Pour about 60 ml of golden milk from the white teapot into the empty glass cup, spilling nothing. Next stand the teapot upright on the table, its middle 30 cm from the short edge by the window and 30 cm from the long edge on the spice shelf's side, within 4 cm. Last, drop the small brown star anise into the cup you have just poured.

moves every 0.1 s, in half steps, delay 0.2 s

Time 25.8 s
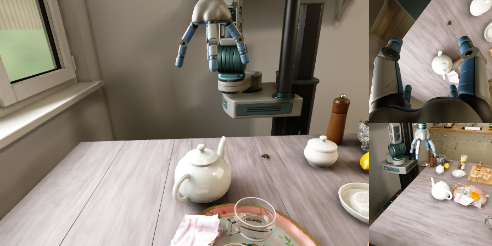C523 R517524416500600500494500400160t500407658i593500658m500593658r407500658e542467482

hold
R498502498500502500500
R497506494500506498500e512502484
R492514489499514496500e512504466
R492520485499522494500e499506460
R485528480499528492500e486508468
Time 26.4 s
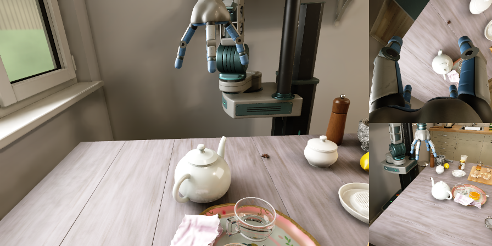C523 R517525415501600500489500401160t500407658i593500658m500593658r407500658e543468478

R483534476497532490500e483508476
R484536472497536490500e481508478
R484536472499536490500
R482536472499536492500
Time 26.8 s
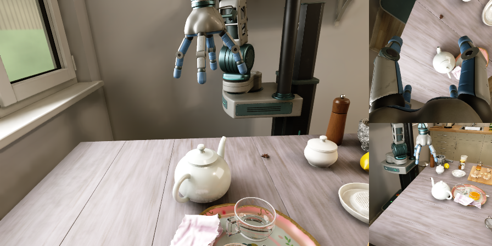C523 R513533409508600497463500407160t500407658i593500658m500593658r407500658e540469472

R480536472497536492500
R482534472497536490500
R482534472497536490500
R482536472497536490500
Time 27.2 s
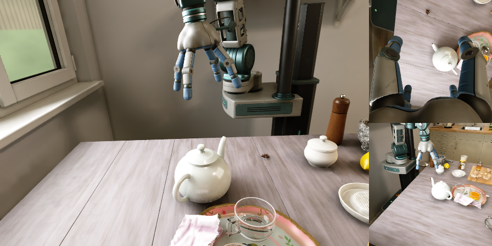C523 R509541403514599493439503421160t500407658i593500658m500593658r407500658e535471467

R484536472497536492500
R482536472497536492500
R482536474497536490500
R482534474497536490500
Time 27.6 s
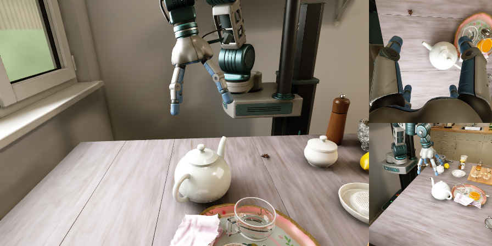C523 R506549396518598487421507440160t500407658i593500658m500593658r407500658e531474463

R482534472497536492500
R482536472497536492500
R484536472497536490500
R485534476497534492500
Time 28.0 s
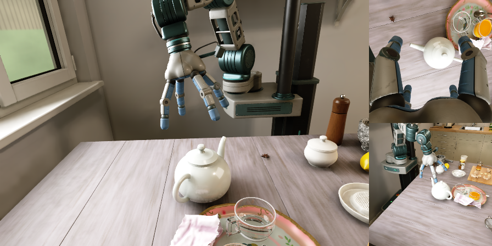C523 R503556391520596481409511460160t500407658i593500658m500593658r407500658e526477460

R485530480497530492500
R492522483497522494500
R492512489497514496500
R497506494
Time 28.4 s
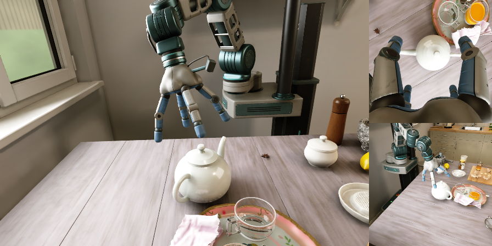C523 R500562386521595476403516481160t500407658i593500658m500593658r407500658e523480457

R500502498500502500500
R500500500
hold
hold
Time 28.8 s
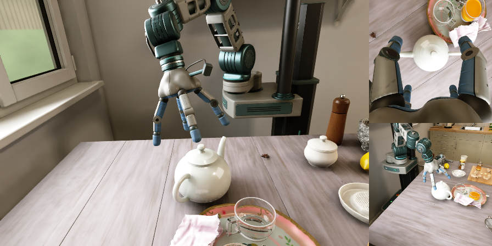C523 R499563385521595475403517484160t500407658i593500658m500593658r407500658e523480457

R500502500
R502510498
R503520494
R507538489500502500500
R510554485
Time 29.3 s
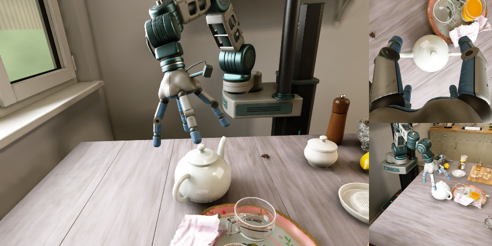C523 R500566384521595475403517484160t500407658i593500658m500593658r407500658e523481456

R514566480
R514572480
R514572480
R514566482
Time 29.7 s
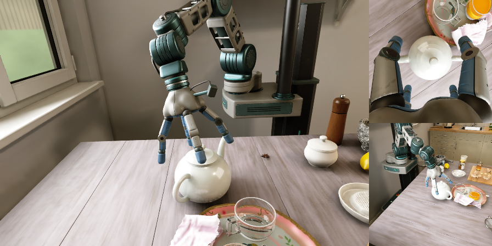C523 R502580380521595475403517484160t500407658i593500658m500593658r407500658e522485450

R514554486
R509540489
R505526493
R501514496
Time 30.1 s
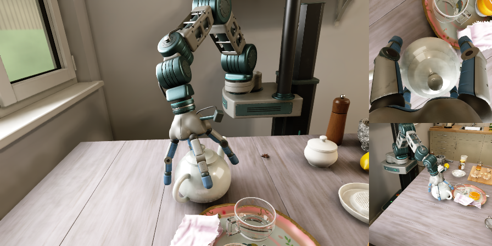C523 R505591377521595475403517484160t500407658i593500658m500593658r407500658e521490445

R502506500
hold
hold
Rt500506500i494500500m500494500r506500500
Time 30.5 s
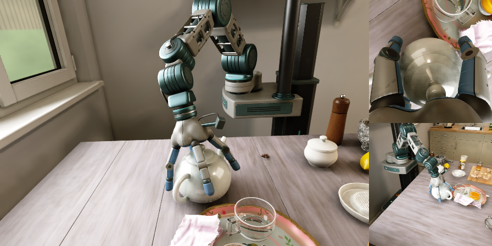C523 R505593377520595474403517484160t500407658i593500658m500593658r407500658e521491444

Rt500512500i488500500m500488500r512500500
Rt500512500
Rt500511500i489500500m500489500r504500500
Rt500503501i495500502m500494502r507500502
Rt500515503i478500504m500474505r526500505
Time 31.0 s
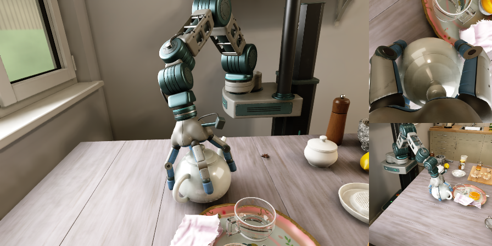C523 R505593377520595474403517484147t500418657i581500658m500584657r415500657e521491444

Rt500527503i459500502m500455503r546500503
Rt500532502i452500499m500449500r552500500
hold
Ri454500499
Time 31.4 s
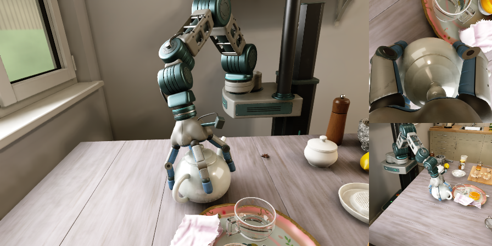C523 R505592377521594474403517484143t500420658i578500659m500582658r418500658e521491444

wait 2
R502496500
R502492500
R502478500
R500462500
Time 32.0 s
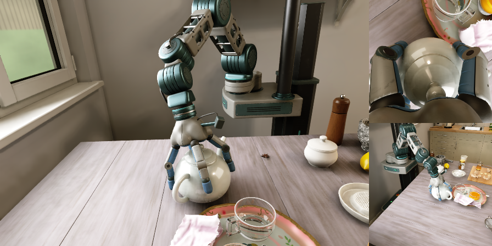C523 R505592377521594474403517484143t500420658i578500659m500582658r418500658e521491444

R498448498498504502500
R495440495498510502500
R497444490499516504500
R494454487499522506500
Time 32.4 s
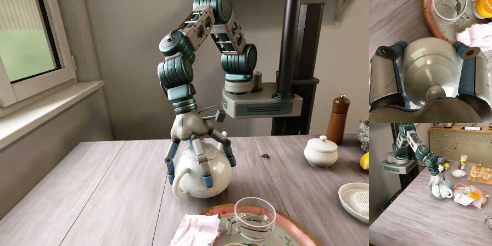C523 R505585376519595473402516486143t500420658i578500659m500582658r418500658e524487447

R494464485499526508500
R493470481497530508500e538488499
R493474481497532508500e538490495
R495476480497532508500
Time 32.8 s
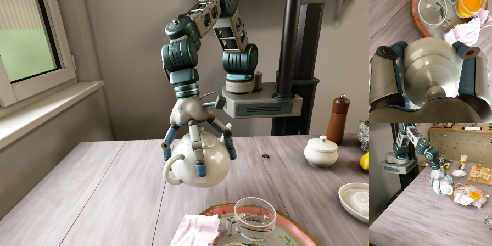C523 R503577373510595470401511503143t500420658i578500659m500582658r418500658e530483448

R493482481497532508500
R493488481497532508500
R493492479497532508500
R493494479497532510500
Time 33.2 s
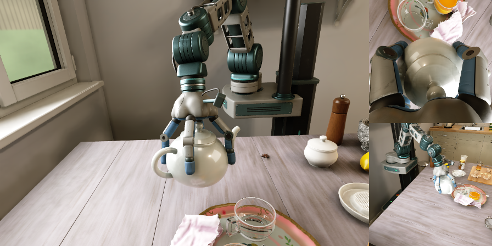C523 R501574368495594467405505530143t500420658i578500659m500582658r418500658e537482446

R493496481497532510500
R495494478497530508500
R493494479497532508500
R493496479497532508500t500532502i455500499m499450500
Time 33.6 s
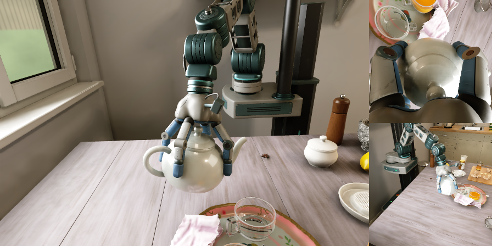C523 R499574363481593469415500552143t500420658i578500659m500582658r418500658e542484442

R495496478495532509500m499450500
R495496478495530511500m499450500
R493496479497532510500m499450500
R495496478497530508500m499450500
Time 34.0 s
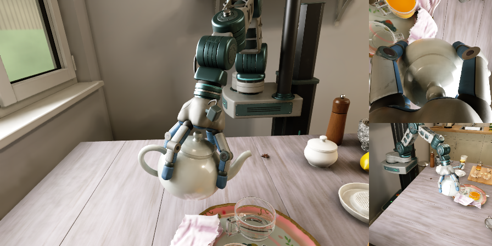C523 R497575358467591473430496571143t500420658i578500659m500582658r418500658e547488436

R496494482497528506500i456500499m499450500
R496494486497524506500m499450500
R499494490499516504500m499450500
R499496492499510504500m498450500
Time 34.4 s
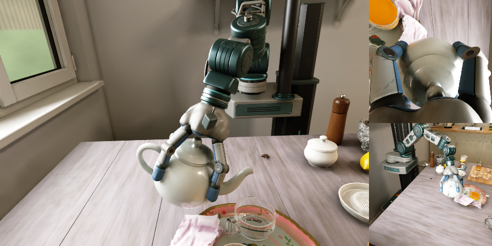C523 R496575354458588479445494583143t500420658i578500659m500582658r418500658e550494429

Rm498450500
Rm498450500
Rm498450500
Rm498449500
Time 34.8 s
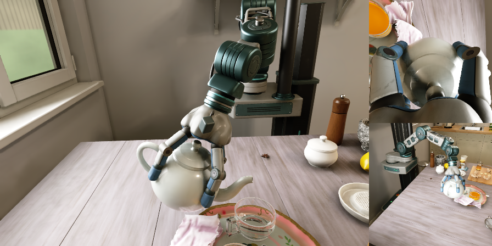C523 R495575353455587481451493587143t500420658i578500659m500582658r418500658e551497427

Rm498449500
Rm498449500
R503492504m498449500
Rm498449500
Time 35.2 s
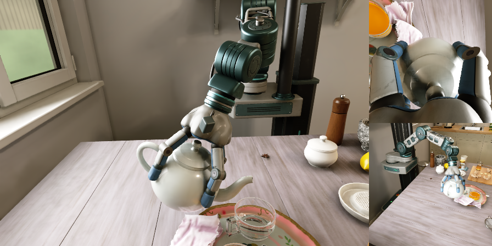C523 R495575353455587481451493587143t500420658i578500659m500582658r418500658e551497427

Rm498449500
Rm498449500
R500492502m498449500
R500492502500500498500m498449500
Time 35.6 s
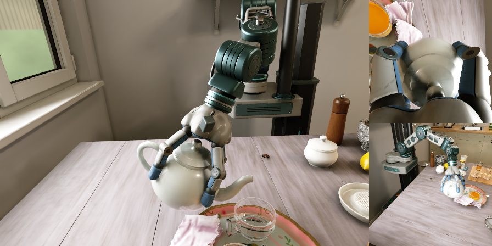C523 R495575353455587481450493587143t500420658i578500659m500582658r418500658e552497427

R500494502500500500500m498449500
R502494502503500504500m498449500
R504494501503500510500m498449500
R504496499504500518500m498449500
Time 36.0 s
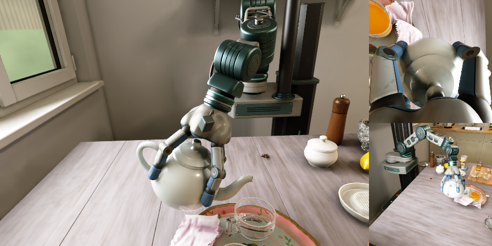C523 R495575353455587481451493587143t500420658i578500659m500582658r418500658e552497427

R504498499505500520500i457500499m498449500
R506498499505500520500m498449500
R504496501507500519500m498449500
R504496501504500516500m498449500
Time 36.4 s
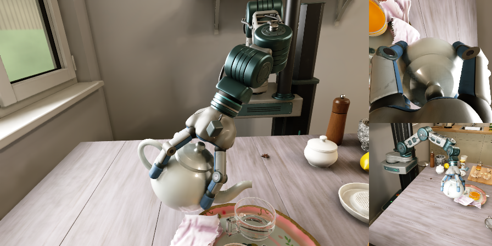C523 R495575353445582484452484586143t500420658i578500659m500582658r418500658e557501423

R504496499504500512500m498449499
R504494501503500508500m497449499
R504494501501500506500m497449499
R502494502m497449499
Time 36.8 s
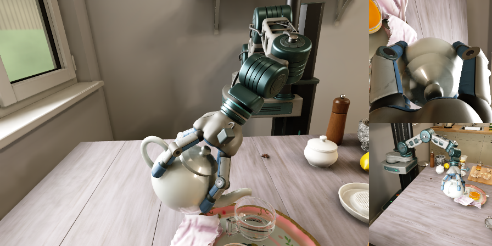C523 R495575353436576487454476585143t500420658i578500659m500582658r418500658e560505421

R502494502500500502500m497449499
R502492502500500502500m497449499
R502492502500500502500m497449499
R502492502500500502500t500533501m497449499
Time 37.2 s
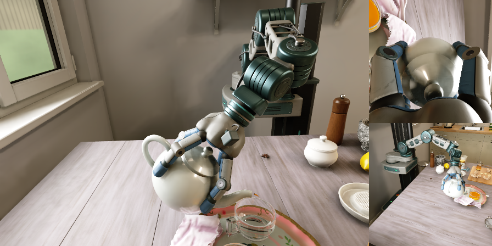C523 R496575353434574488455474585143t500420658i578500659m500582658r418500658e561505420

R502494502500500502500m497449499
R504494501501500504500m497449499
Rm497449499
R504494499500500502500m497449499
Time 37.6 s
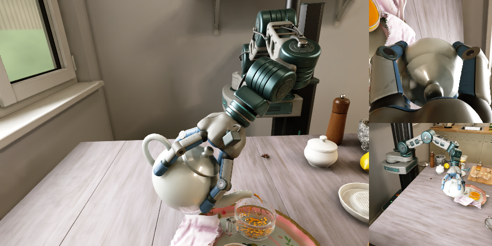C523 R496575353433573488455472585143t500420658i578500659m500582658r418500658e562506420

Rm497449499
R502494502500500502500m497449499
Rm497449499
Rm497449499
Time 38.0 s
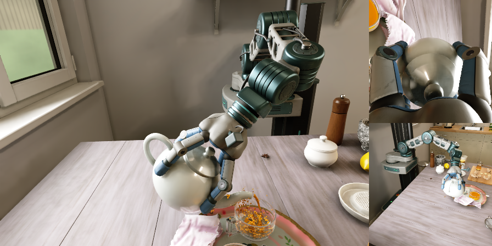C523 R496575353431572488456471585143t500420658i578500659m500582658r418500658e562507420

Ri458500499m497449499
Rm497449499
Rm497449499
Rm497449499
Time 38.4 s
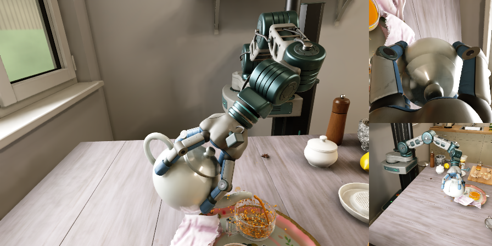C523 R496575353431571489456471585143t500420658i578500659m500582658r418500658e563507420

Rm497449499
Rm496449499
Rm496449499
Rm496449499
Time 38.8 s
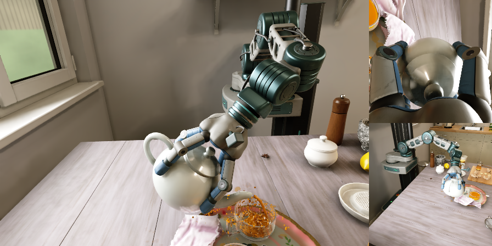C523 R496575353431571489456471585143t500420658i578500659m500582658r418500658e563507420

Rm496449499
R502494502500500500500m496449499
R502494502500500502500m496449499
Rm496449499
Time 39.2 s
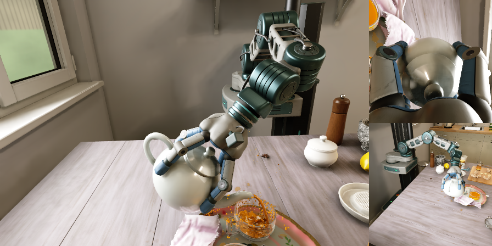C523 R496575353431571489456471585143t500420658i578500659m500582658r418500658e563507419

R504494499m496449499
Rm496449499
R502494502500500500500m496449499
Rm496449499
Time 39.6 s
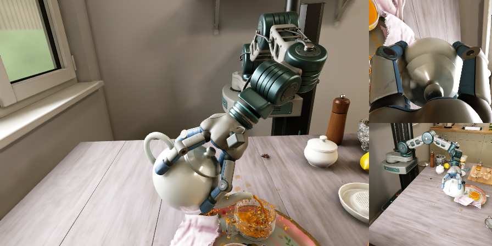C523 R496575353430570489456470585143t500420658i578500659m500582658r418500658e563508419

R502492502500500502500m496449499
Ri459500499m496449499
Rm496449499
Rm496449499
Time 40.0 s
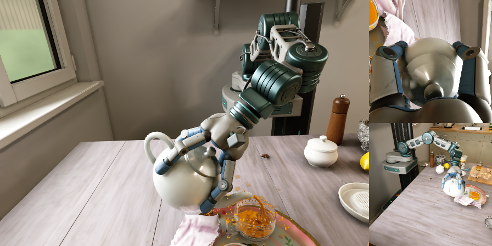C523 R496574353429570489456469585143t500420658i578500659m500582658r418500658e563508419

Rm496449499
Rm496449499
Rm496449499
Rm496449499
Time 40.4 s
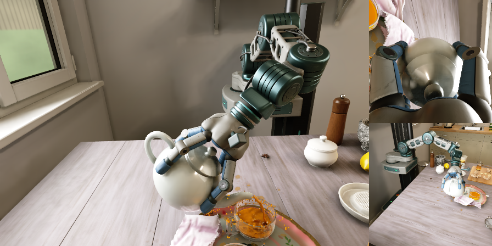C523 R496574353429570489456469585143t500420658i578500659m500582658r418500658e563508419

Rm496449499
Rm496449499
Rm496449499
Rm496449499
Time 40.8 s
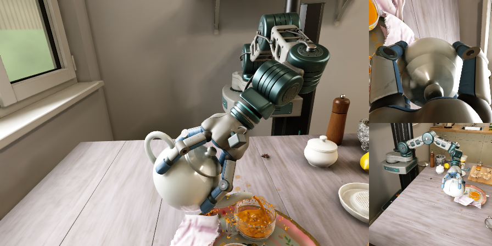C523 R496574353429570489457469585143t500420658i578500659m500582658r418500658e563508419

Rm496449499
Ri460500499m496449499
Rm496449499
R500494502499500496500m496449499
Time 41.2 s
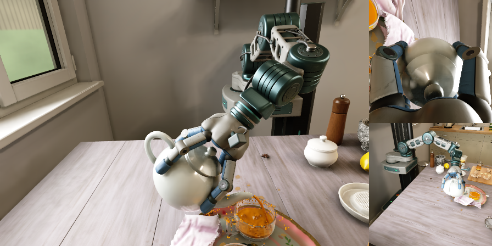C523 R496574353429570489456469585143t500420658i578500659m500582658r418500658e563508419

R500494502497500492500m496449499
R496494503494500487500m496449499
R494492503493500479500m496449499
R495492505493500475500m496449499
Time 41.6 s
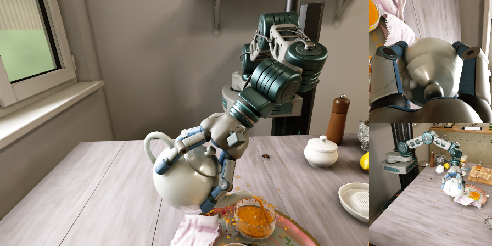C523 R496574353432572488455472585143t500420658i578500659m500582658r418500658e562506420

R493492505493500475500m496449499
R497492504493500479500m496449499
R498492502494500485500m495449499
R498492502497500490500m495449499
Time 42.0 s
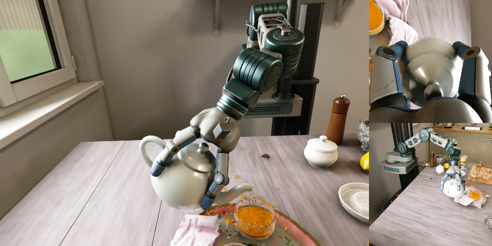C523 R495574353446583484452485586143t500420658i578500659m500582658r418500658e555499425

Rm495449499
Rm495449499
Rt499534502i461501500m495449499
R502494502t499534502m495449499
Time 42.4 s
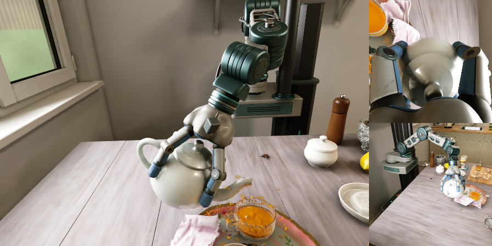C523 R495574353450585483451488586143t500420658i578500659m500582658r418500658e553498426

Rt499534502m495449499
Rt499534501m495449499
Rt499534501m495449499
R497494504498502500500t499534502m495449499
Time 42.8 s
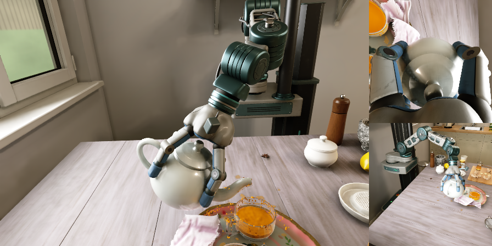C523 R495574353449585483451488586143t500420658i578500659m500582658r418500658e553498426

R489494511498506500500t499534502m495449499
R473492524497512496500t499534502m495449499
R456490536495518491500t499534502m495449499
R439490546490524485500t499534502m495449499
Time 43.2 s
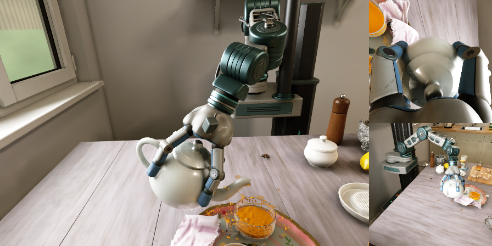C523 R493574355449584484454489588143t500420658i578500659m500582658r418500658e552497426

R434492553487526481500t499534502m495449499
R433492555487526479500t499534502m495449499
R431496557487526481500m495449499e447488529
R425504558490526483500i462501500m495448499
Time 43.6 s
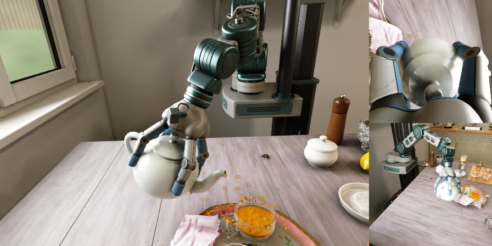C523 R479574366457589486471501596143t500420658i578500659m500582658r418500658e541493433

R425510560490524483500i462501500m495448499
R421516563490522483500i462501500m495448499
R423522562490520485500i462501500m495448499
R436528553492516487500i462501500m495448499
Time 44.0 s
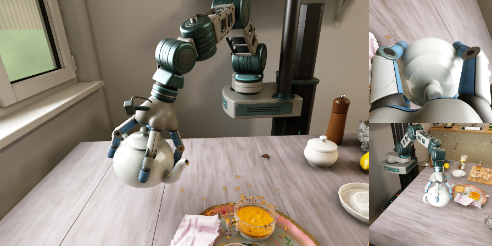C523 R463577378466593486490511599143t500420658i578500659m500582658r418500658e529493439

R453534538493512491500i462501500m495448499r551501500
R471540524495508495500i462501500m495448499r551501500
R489540511t499534501i462501500m495448499
R501534504t499534501i462501500m495448499r551501499
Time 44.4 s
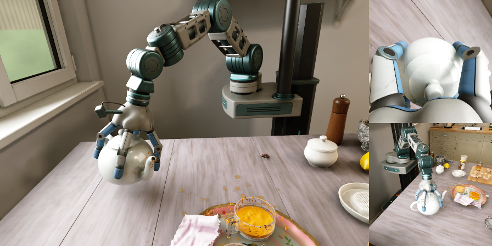C523 R452584387471595485501516599143t500420658i578500659m500582658r418500658e518496443

R502522502t499534502i462501500m495448499r551501500
R500510502t499534502i462501500m495448499r551501500
R500502500t499534502i462501500m495448499r551501500
Rt499534501i462501500m495448499r551501499
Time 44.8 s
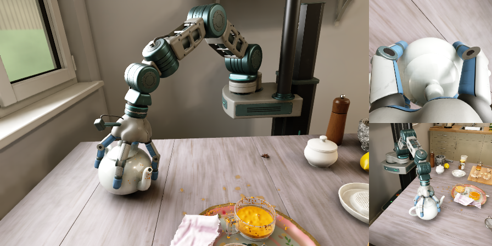C523 R451592387472595485501516599143t500420658i578500659m500582658r418500658e517499442

R502496502t499534501i462501500m495448499r551501499
Rt499534502i462501500m495448499r551501500
Rt499534502i463501500m495448499r551501500
Rt499534502i463501500m495448499r551501500
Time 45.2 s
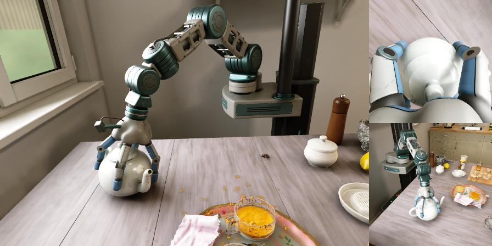C523 R451592387471595485501516599143t500420658i578500659m500582658r418500658e517499442

Rt499534501i463501500m495448499r551501499
Rt499534501i463501500m495448499r551501499
Rt499534501i463501500m495448499r551501499
Rt499534502i463501500m495448499r551501500
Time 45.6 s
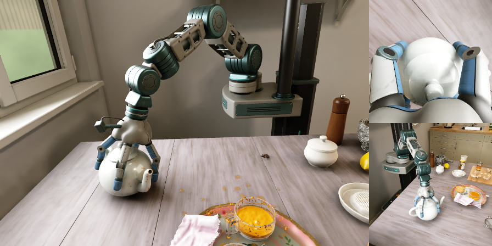C523 R451592387471595485501516599143t500420658i578500659m500582658r418500658e517499442

Rt499534502i463501500m495448499r551501500
Rt499534501i463501500m495448499r551501499
Rt499534501i463501500m495448499r551501499
Rt499534501i463501500m495448499r551501499
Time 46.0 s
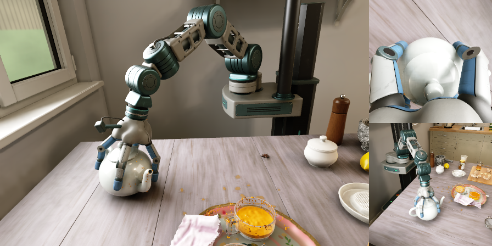C523 R451592387471595485501516599143t500420658i578500659m500582658r418500658e517499442

Rt499534502i463501500m495448499r551501500
Rt499534502i463501500m495448499r551501500
Rt499534501i463501500m495448499r551501499
Rt499534501i463501500m495448499r551501499
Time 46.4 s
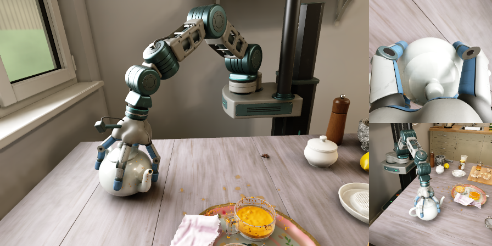C523 R451592387471595485501516599143t500420658i578500659m500582658r418500658e517499442

Rt499534501i463501500m495448499r551501499
Rt499534502i463501500m495448499r551501500
Rt499534502i463501500m495448499r551501500
Rt499534501i463501500m495448499r551501499
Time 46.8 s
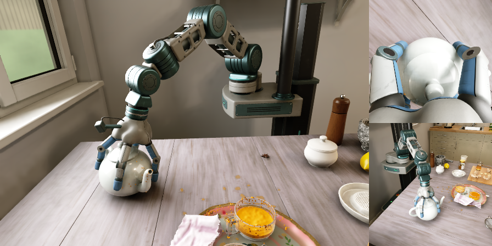C523 R451592387471595485501516599143t500420658i578500659m500582658r418500658e517499442

Rt499534501i463501500m495448499r551501499
Rt499534501i463501500m495448499r551501499
Rt499534501i464501500m495448499r551501499
Rt499534501i464501500m495448499r551501499
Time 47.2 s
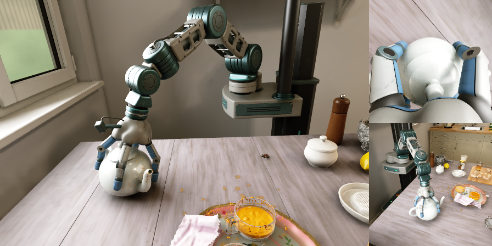C523 R451592387471595485501516599143t500420658i578500659m500582658r418500658e517499442

Rt499534501i464501500m495448499r551501499
Rt499534501i464501500m495448499r551501499
Rt499534501i464501500m495448499r551501499
Rt499534501i464501500m495448499r551501499
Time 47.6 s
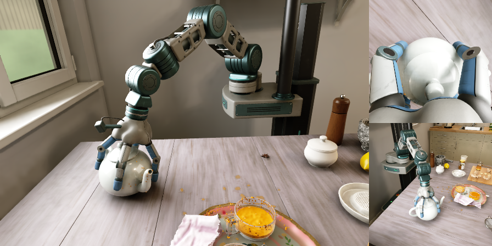C523 R451592387471595485501516599143t500420658i579500659m500582658r418500658e517499442

Rt499534501i464501500m495448499r551501499
Rt499534501i464501500m495448499r551501499
Rt499534501i464501500m495448499r551501499
Rt499534501i464501500m495448499r551501499
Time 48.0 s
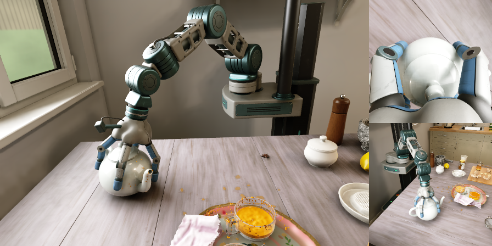C523 R451592387471595485501516599143t500420658i579500659m500582658r418500658e517499442

Rt499534501i464501500m495448499r551501499
Rt499534501i464501500m495448499r551501499
Rt499534501i464501500m495448499r551501499
Rt499534501i464501500m495448499r551501499
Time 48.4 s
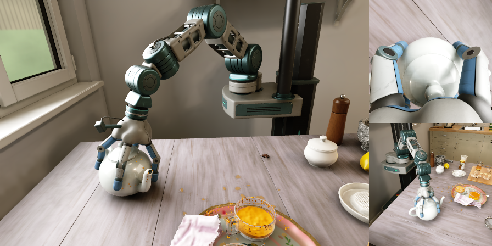C523 R451592387471595485501516599143t500420658i579500659m500582658r418500658e517499442

Rt499534501i464501500m495448499r551501499
Rt499534501i464501500m495448499r551501499
Rt499534501i464501500m495448499r551501499
Rt499534501i464501500m495448499r551501499
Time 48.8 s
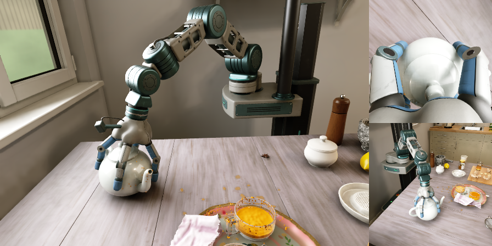C523 R451592387471595485501516599143t500420658i579500659m500582658r418500658e517499442

Rt499534501i464501500m495448499r551501499
Rt499534501i464501500m495448499r551501499
Rt499534501i464501500m495448499r551501499
Rt499534501i464501500m494448499r551501499
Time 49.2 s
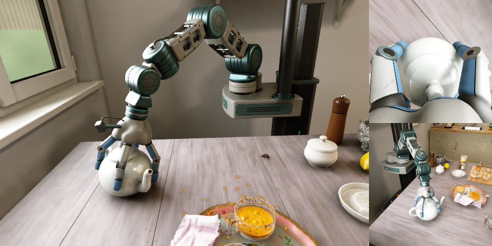C523 R451592387472595485501516599143t500420658i579500659m500582658r418500658e517499442

Rt499534501i464501500m494448499r551501499
Rt499534501i464501500m494448499r551501499
Rt499534501i464501500m494448499r551501499
Rt499534501i464501500m494448499r551501499
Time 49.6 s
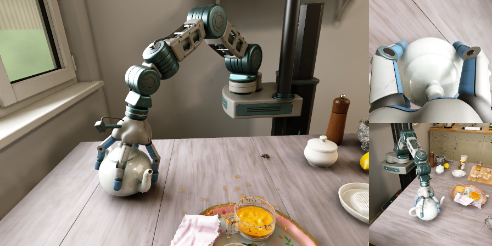C523 R451592387472595485501516599143t500420658i579500659m500582658r418500658e517499442

Rt499534501i464501500m494448499r551501499
Rt499534501i464501500m494448499r551501499
Rt499534501i464501500m494448499r551501499
R500500500t499531502i468501501m496453500r546501501
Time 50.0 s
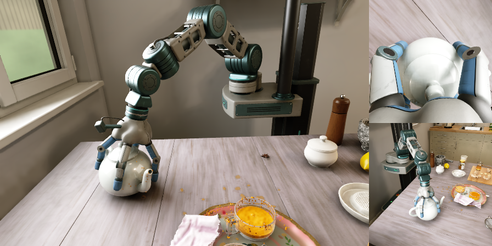C523 R451592387472595485501516599143t500420658i579500659m500582658r418500658e517499442

Rt500514502i486501502m498479503r521501503
Rt500499500i501500500m500501500r499500500
Rt500497500i503500500m500503500r497500500
Rt500496500i504500500m500504500r496500500
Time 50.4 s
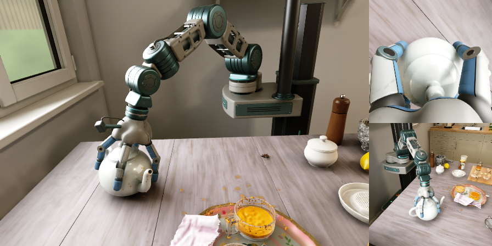C523 R451592387471595484501517599144t500419658i579500659m500583658r417500658e517499442

Rt500493501i511500500m500508500r493500500
Rt500490500i511500499m500508500r492500500
Rr494500500
Rt500496499i504500499m500502500r498500500
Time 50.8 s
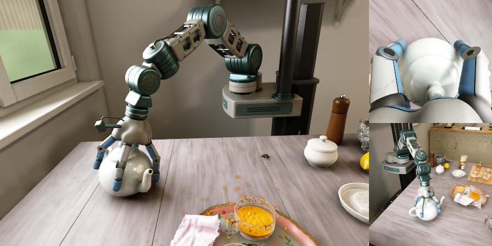C523 R451592387471595484501517599158t500412659i587500659m500590658r410500658e517499442

R502496502
R503490504
R507474505
R513458506
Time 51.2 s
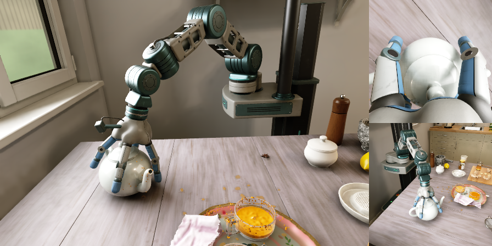C523 R452592387472595485501516599160t500407658i593500658m500594658r407500658e517498442

R519438510
R522422513
R526414515
R532414514502498500500t500502500i498500500m500498500r502500500
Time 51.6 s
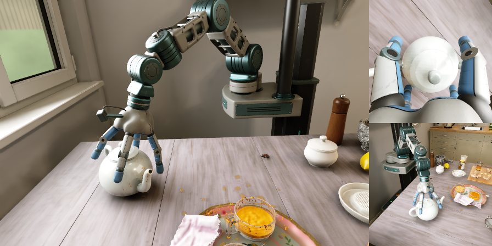C523 R455579389471595484501517599160t500407658i593500658m500593658r407500658e522490446

R548432514504494497500t500512500i488500500m500488500r512500500
R565458518505490495500
R581490522505486495500t500511499i490500499m500490499r510500499e557470519
R596514524507482493500t500510499i490500499m500491499r510500499
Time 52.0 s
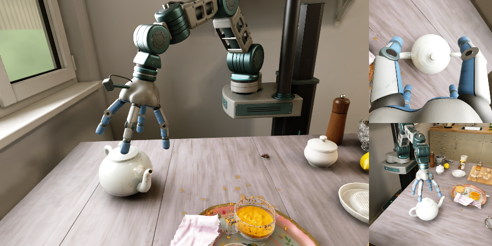C523 R463566392473595485498515599154t500414658i587500658m500587659r413500658e531481451

R606526524509480493500t500511500i489500500m500490500r510500500
R604532525509480493500t500512500i488500500m500489500r511500500
R606532524509480491500t500513500i488500500m500489500r512500500
R608532524509480491500t500512500i489500500m500489500r511500500
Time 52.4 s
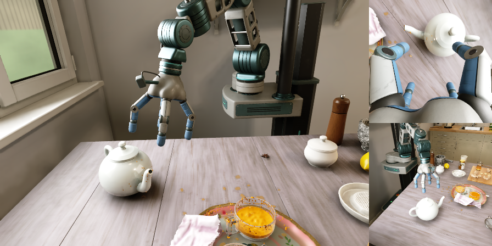C523 R484569397478597486486511598129t500427657i574500658m500575658r425500658e544476455

R606530526509480493500t500512500i489500500m500489500r511500500
R606530526507480493500t500512500i488500500m500489500r511500500
R608526526507480491500t500512500i488500500m500489500r511500500
R608524524509480491500t500512500i488500500m500489500r512500500
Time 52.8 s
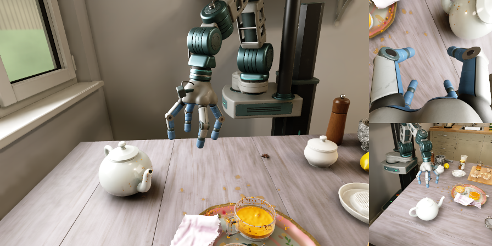C523 R510576403486598489470506595098t500444657i560500658m500561658r440500658e554472459

R608522524509480493500t500512500i488500500m500488500r512500500
R610522524509480493500t500512500i488500500m500488500r512500500
R610522526509480491500t500512500i487500500m500487500r512500500
R608522526509480491500t500511500i487500500m500487500r513500500
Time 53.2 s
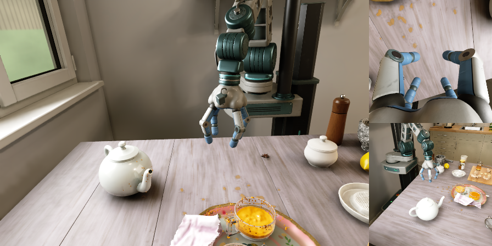C523 R531581408492599493458503591073t500457658i548500658m500550658r451500658e564470462

R600520523507480493500t500505500i487500500m500487500r513500500
R589518521507482493500t500504500i494500500m500494500r506500500
R567514515505488495500i495500500m500493500r506500500
R542510511503492496500t500504499i496500498m500495498r505500498
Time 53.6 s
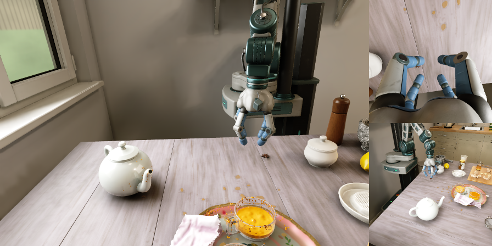C523 R555586414498600498444500583046t500469658i532500658m500534658r467500658e572470463

R523504505t500501500i498500500m500497500r502500500
Ri499500500m500498500r502500500
hold
R500500500
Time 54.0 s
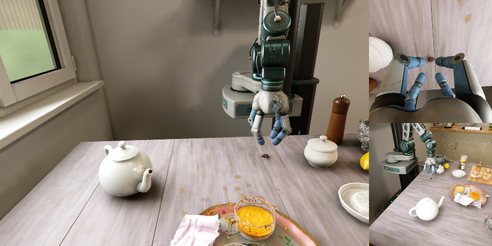C523 R562587415500600500441500580040t500471657i530500657m500530658r470500657e574470463

hold
hold
hold
hold
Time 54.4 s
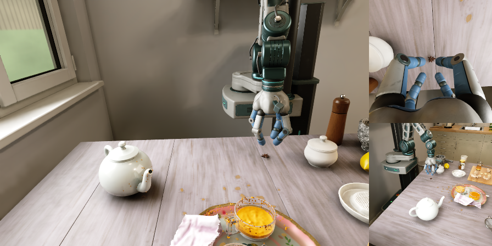C523 R562587415500600500441500581040t500471658i530500658m500530658r471500658e574470463

hold
hold
hold
hold
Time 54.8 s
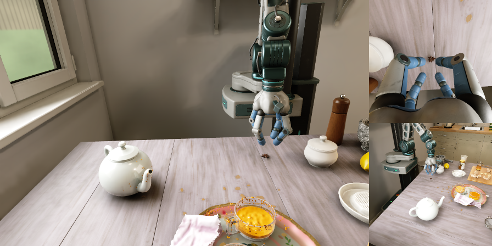C523 R562587415500600500441500581040t500471658i530500658m500530658r471500658e574470463

hold
hold
hold
hold
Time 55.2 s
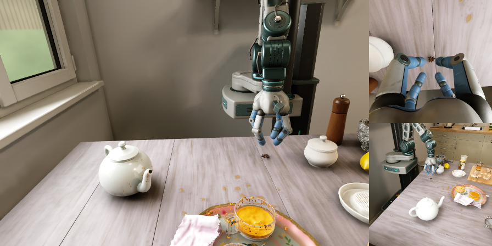C523 R562587415500600500441500581040t500471658i530500658m500530658r471500658e574470463

R498512500
R496528503
R495544505
R495554505
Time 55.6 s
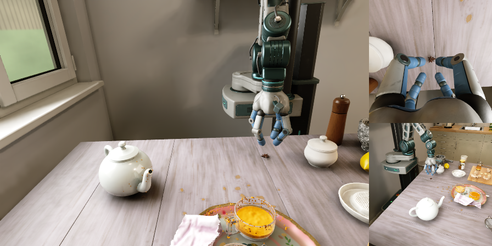C523 R561589415500600500441500581040t500471658i530500658m500530658r471500658e573471461

R496552503
R498542500
R500526502
R500512502
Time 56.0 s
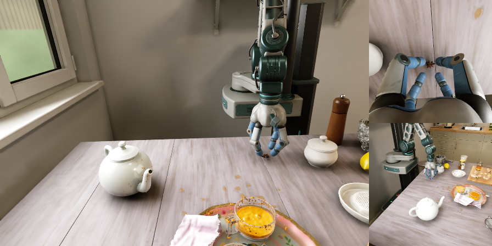C523 R560601416500600500441500581040t500471658i530500658m500530658r471500658e570474452

R500506500t500505500i495500500m500495500r505500500
hold
Rt500505500i495500500r505500500
Rt500505500i495500500m500494500r505500500
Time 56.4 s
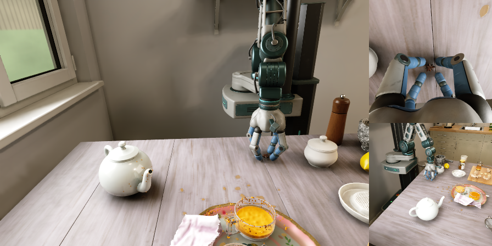C523 R560602416500600500441500581035t500474658i527500658m500528658r473500658e570475451

Rt500505500i495500500r505500500
Rt500505500i495500500m500494500r505500500
Rt500505500i495500500m500494500r505500500
Rt500505500i495500500r505500500
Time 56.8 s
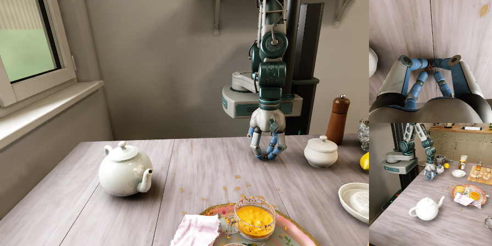C523 R560602416500600500441500581026t500479658i522500658m500524658r477500658e570475451

Rt500505500i495500500m500494500r505500500
Rt500503500i499500500m500497500r501500500
Rt500503498i495500497m500495497r505500497
Rt500504497i492500496m500492496r508500496
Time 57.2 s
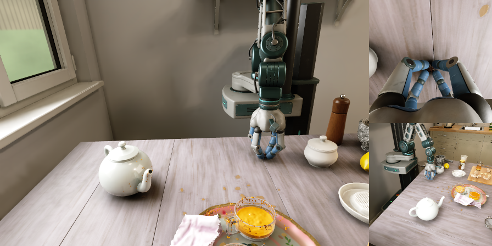C523 R560601416500600500441500581018t500483658i518500658m500520658r481500658e570475452

Rm500492496r508500496
Ri494500497r506500497
Ri495500497r506500497
Rt500503499i496500498m500495498r505500498
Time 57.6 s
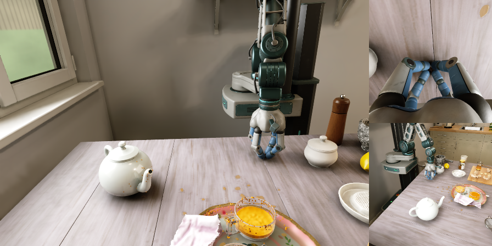C523 R560602416500600500441500581010t500486656i513500655m500515655r486500655e570475451

Ri496500498m500495498r505500498
Rt500504499i495500498m500494498r506500498
Rt500503498i494500497m500494497r506500497
R502502500
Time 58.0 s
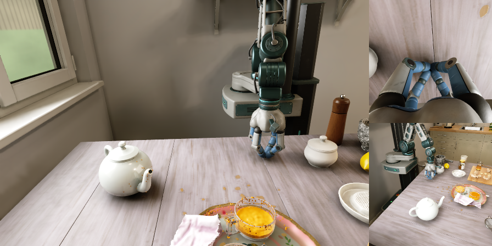C523 R560602416500600500441500581007t500487655i512500654m500513654r488500654e570475451

R502496500
R500482500
R500464502
R500448502
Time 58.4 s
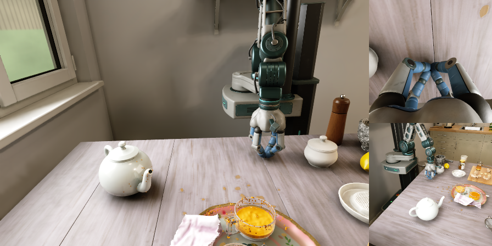C523 R561600415500600500441500581005t500488654i512500654m500513654r488500655e571474453

R500442500
R500452500
R500470500
R500486500
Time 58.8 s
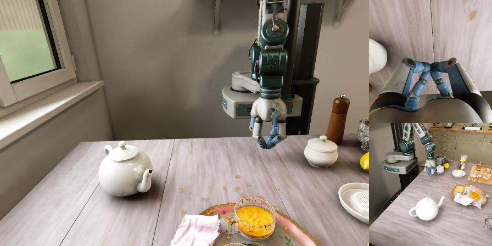C523 R561589416500600499441501581005t500488654i512500654m500513654r488500655e573470462

hold
hold
hold
hold
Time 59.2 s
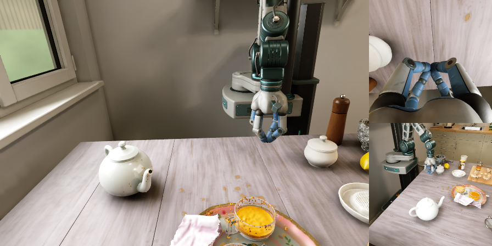C523 R561587416500600500441500581005t500488654i512500654m500513654r488500655e574470464

hold
hold
hold
hold
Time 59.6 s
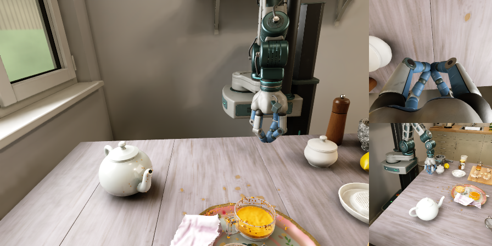C523 R561587416500600500441500581005t500488654i512500654m500513654r488500655e574470464

hold
hold
R500498498
R494496489
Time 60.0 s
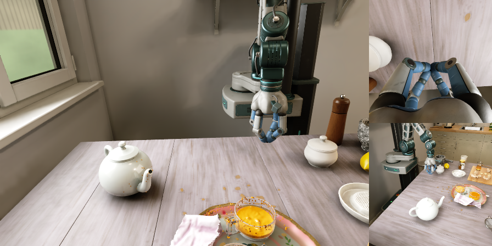C523 R561587416500600500441500581005t500488654i512500654m500513654r488500655e574470464

R489492477498500500500
R480486456494500501500
R473480435490500503500
R467478418488500504500
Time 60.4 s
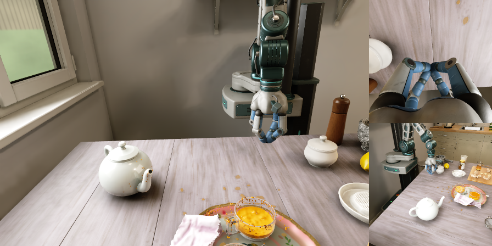C523 R558586410500600498441502581005t500488654i512500654m500512654r488500654e572470462

R462476408488500502500
R462480406488500502500
R462486406488500504500
R461494404488500504500
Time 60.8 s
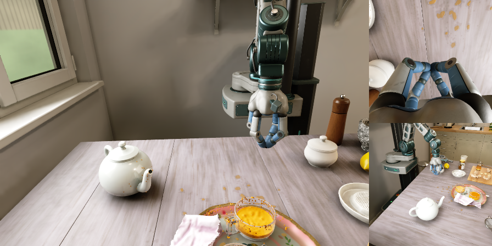C523 R551581394498600491441506580005t500488654i512500654m500512654r488500654e568473454

R459498402488500502500
R459502402488500502500
R461502404488500504500
R461504404488500504500
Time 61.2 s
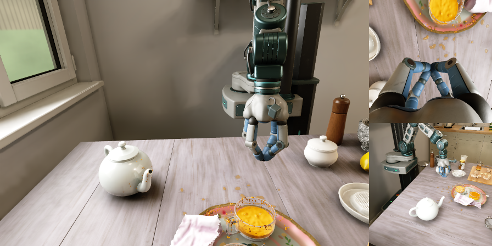C523 R543580373497599484441511580005t500488654i512500654m500512654r488500654e561480442

R461504404488500502500
R463508414488500502500
R471514429490500501500
R482522452492500501500
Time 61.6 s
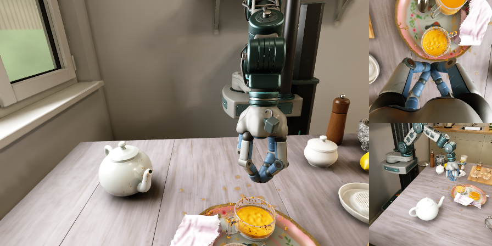C523 R533581351495597477440516579005t500488654i512500654m500512654r488500654e555491431

R488526473
R496522488
R499516496
hold
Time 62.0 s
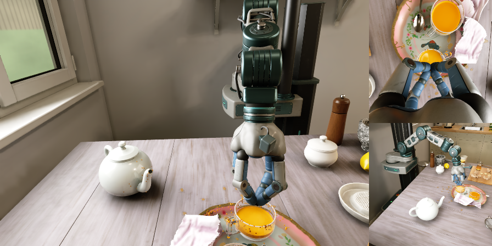C523 R531586343494596474440518578005t500488654i512500654m500512654r488500654e552499426

hold
R500500502
hold
hold
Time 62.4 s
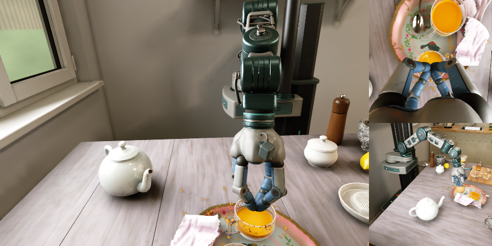C523 R531587343494596473440518578005t500488654i512500654m500512654r488500654e552499426

Rt500499500i499500499m500500499r501500499
Rt500491502i508500502m500508502r492500502
Rt500486503i514500503m500513503r486500503
Ri514500503m500513503
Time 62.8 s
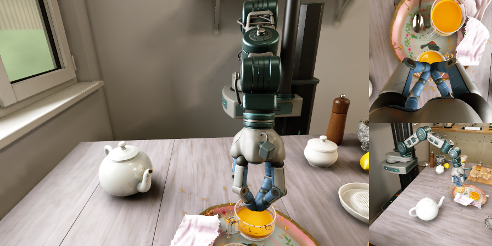C523 R531587343494596473440518578009t500486655i513500654m500514654r487500655e552499426

Ri509500502
Rm500504501
hold
R500498500r499500500
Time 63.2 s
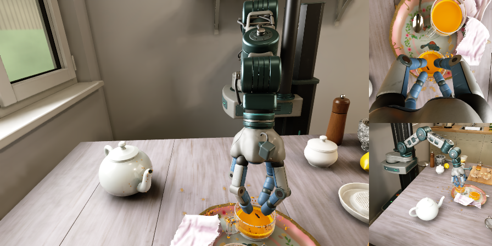C523 R531587343494596473440518578033t500474657i526500657m500526657r475500657e552499426

R500488500
R500474502t500494500i506500500m500506500r494500500
R501448508t500482500i518500500m500518500r482500500
R504426514t500476500i525500500m500524500r476500500
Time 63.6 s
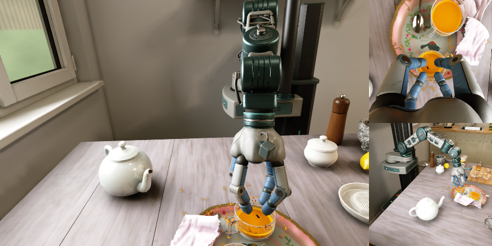C523 R531586343494596473440518578033t500474657i526500658m500526657r474500657e553498427

R505410522t500481500m500520500r480500500
R506408528
R503426524
R502452516
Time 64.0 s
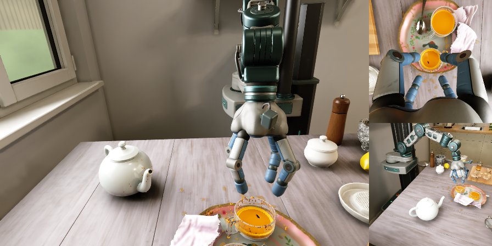C523 R532567347494596473440519578081t500450658i550500658m500550658r450500658e554489433

R501478506
hold
hold
hold
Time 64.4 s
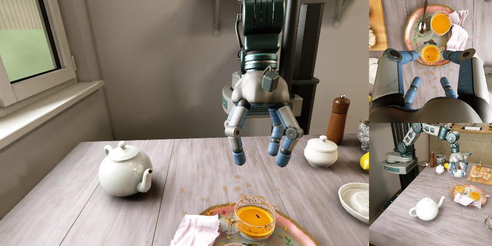C523 R532561349494596473440518578083t500449658i552500658m500551658r449500658e555486436

hold
hold
hold
hold
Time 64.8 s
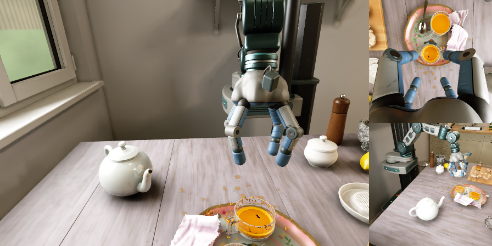C523 R532561349494596473440518578083t500449658i552500658m500551658r449500658e555486436

hold
hold
hold
hold
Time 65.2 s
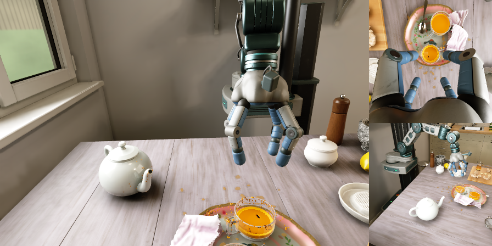C523 R532561349494596473440518578083t500449658i552500658m500551658r449500658e555486436

hold
hold
hold
hold
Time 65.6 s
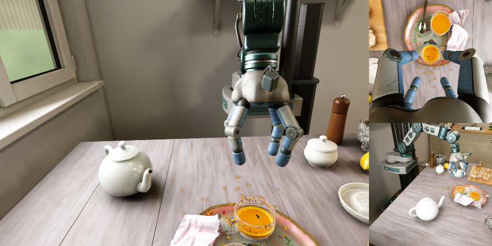C523 R532561349494596473440518578083t500449658i552500658m500551658r449500658e555486436

hold
hold
hold
hold
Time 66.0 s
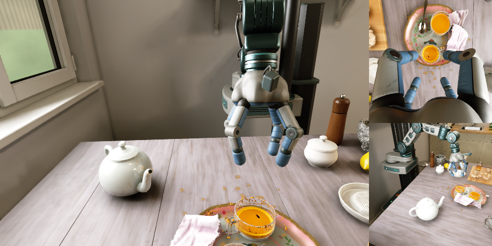C523 R532561349494596473440518578083t500449658i552500658m500551658r449500658e555486436

hold
hold
hold
hold
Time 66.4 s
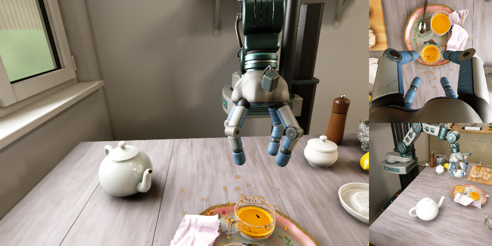C523 R532561349494596473440518578083t500449658i552500658m500551658r449500658e555486436

hold
hold
hold
hold
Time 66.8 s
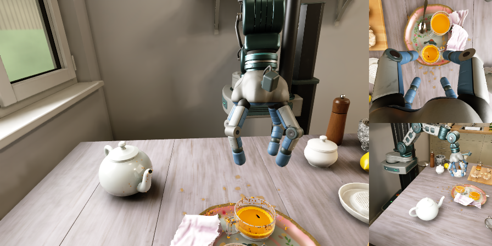C523 R532561349494596473440518578083t500449658i552500658m500551658r449500658e555486436

hold
hold
hold
hold
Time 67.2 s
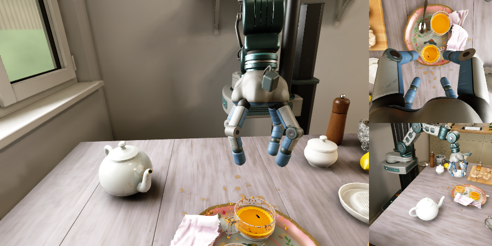C523 R532561349494596473440518578083t500449658i552500658m500551658r449500658e555486436

done
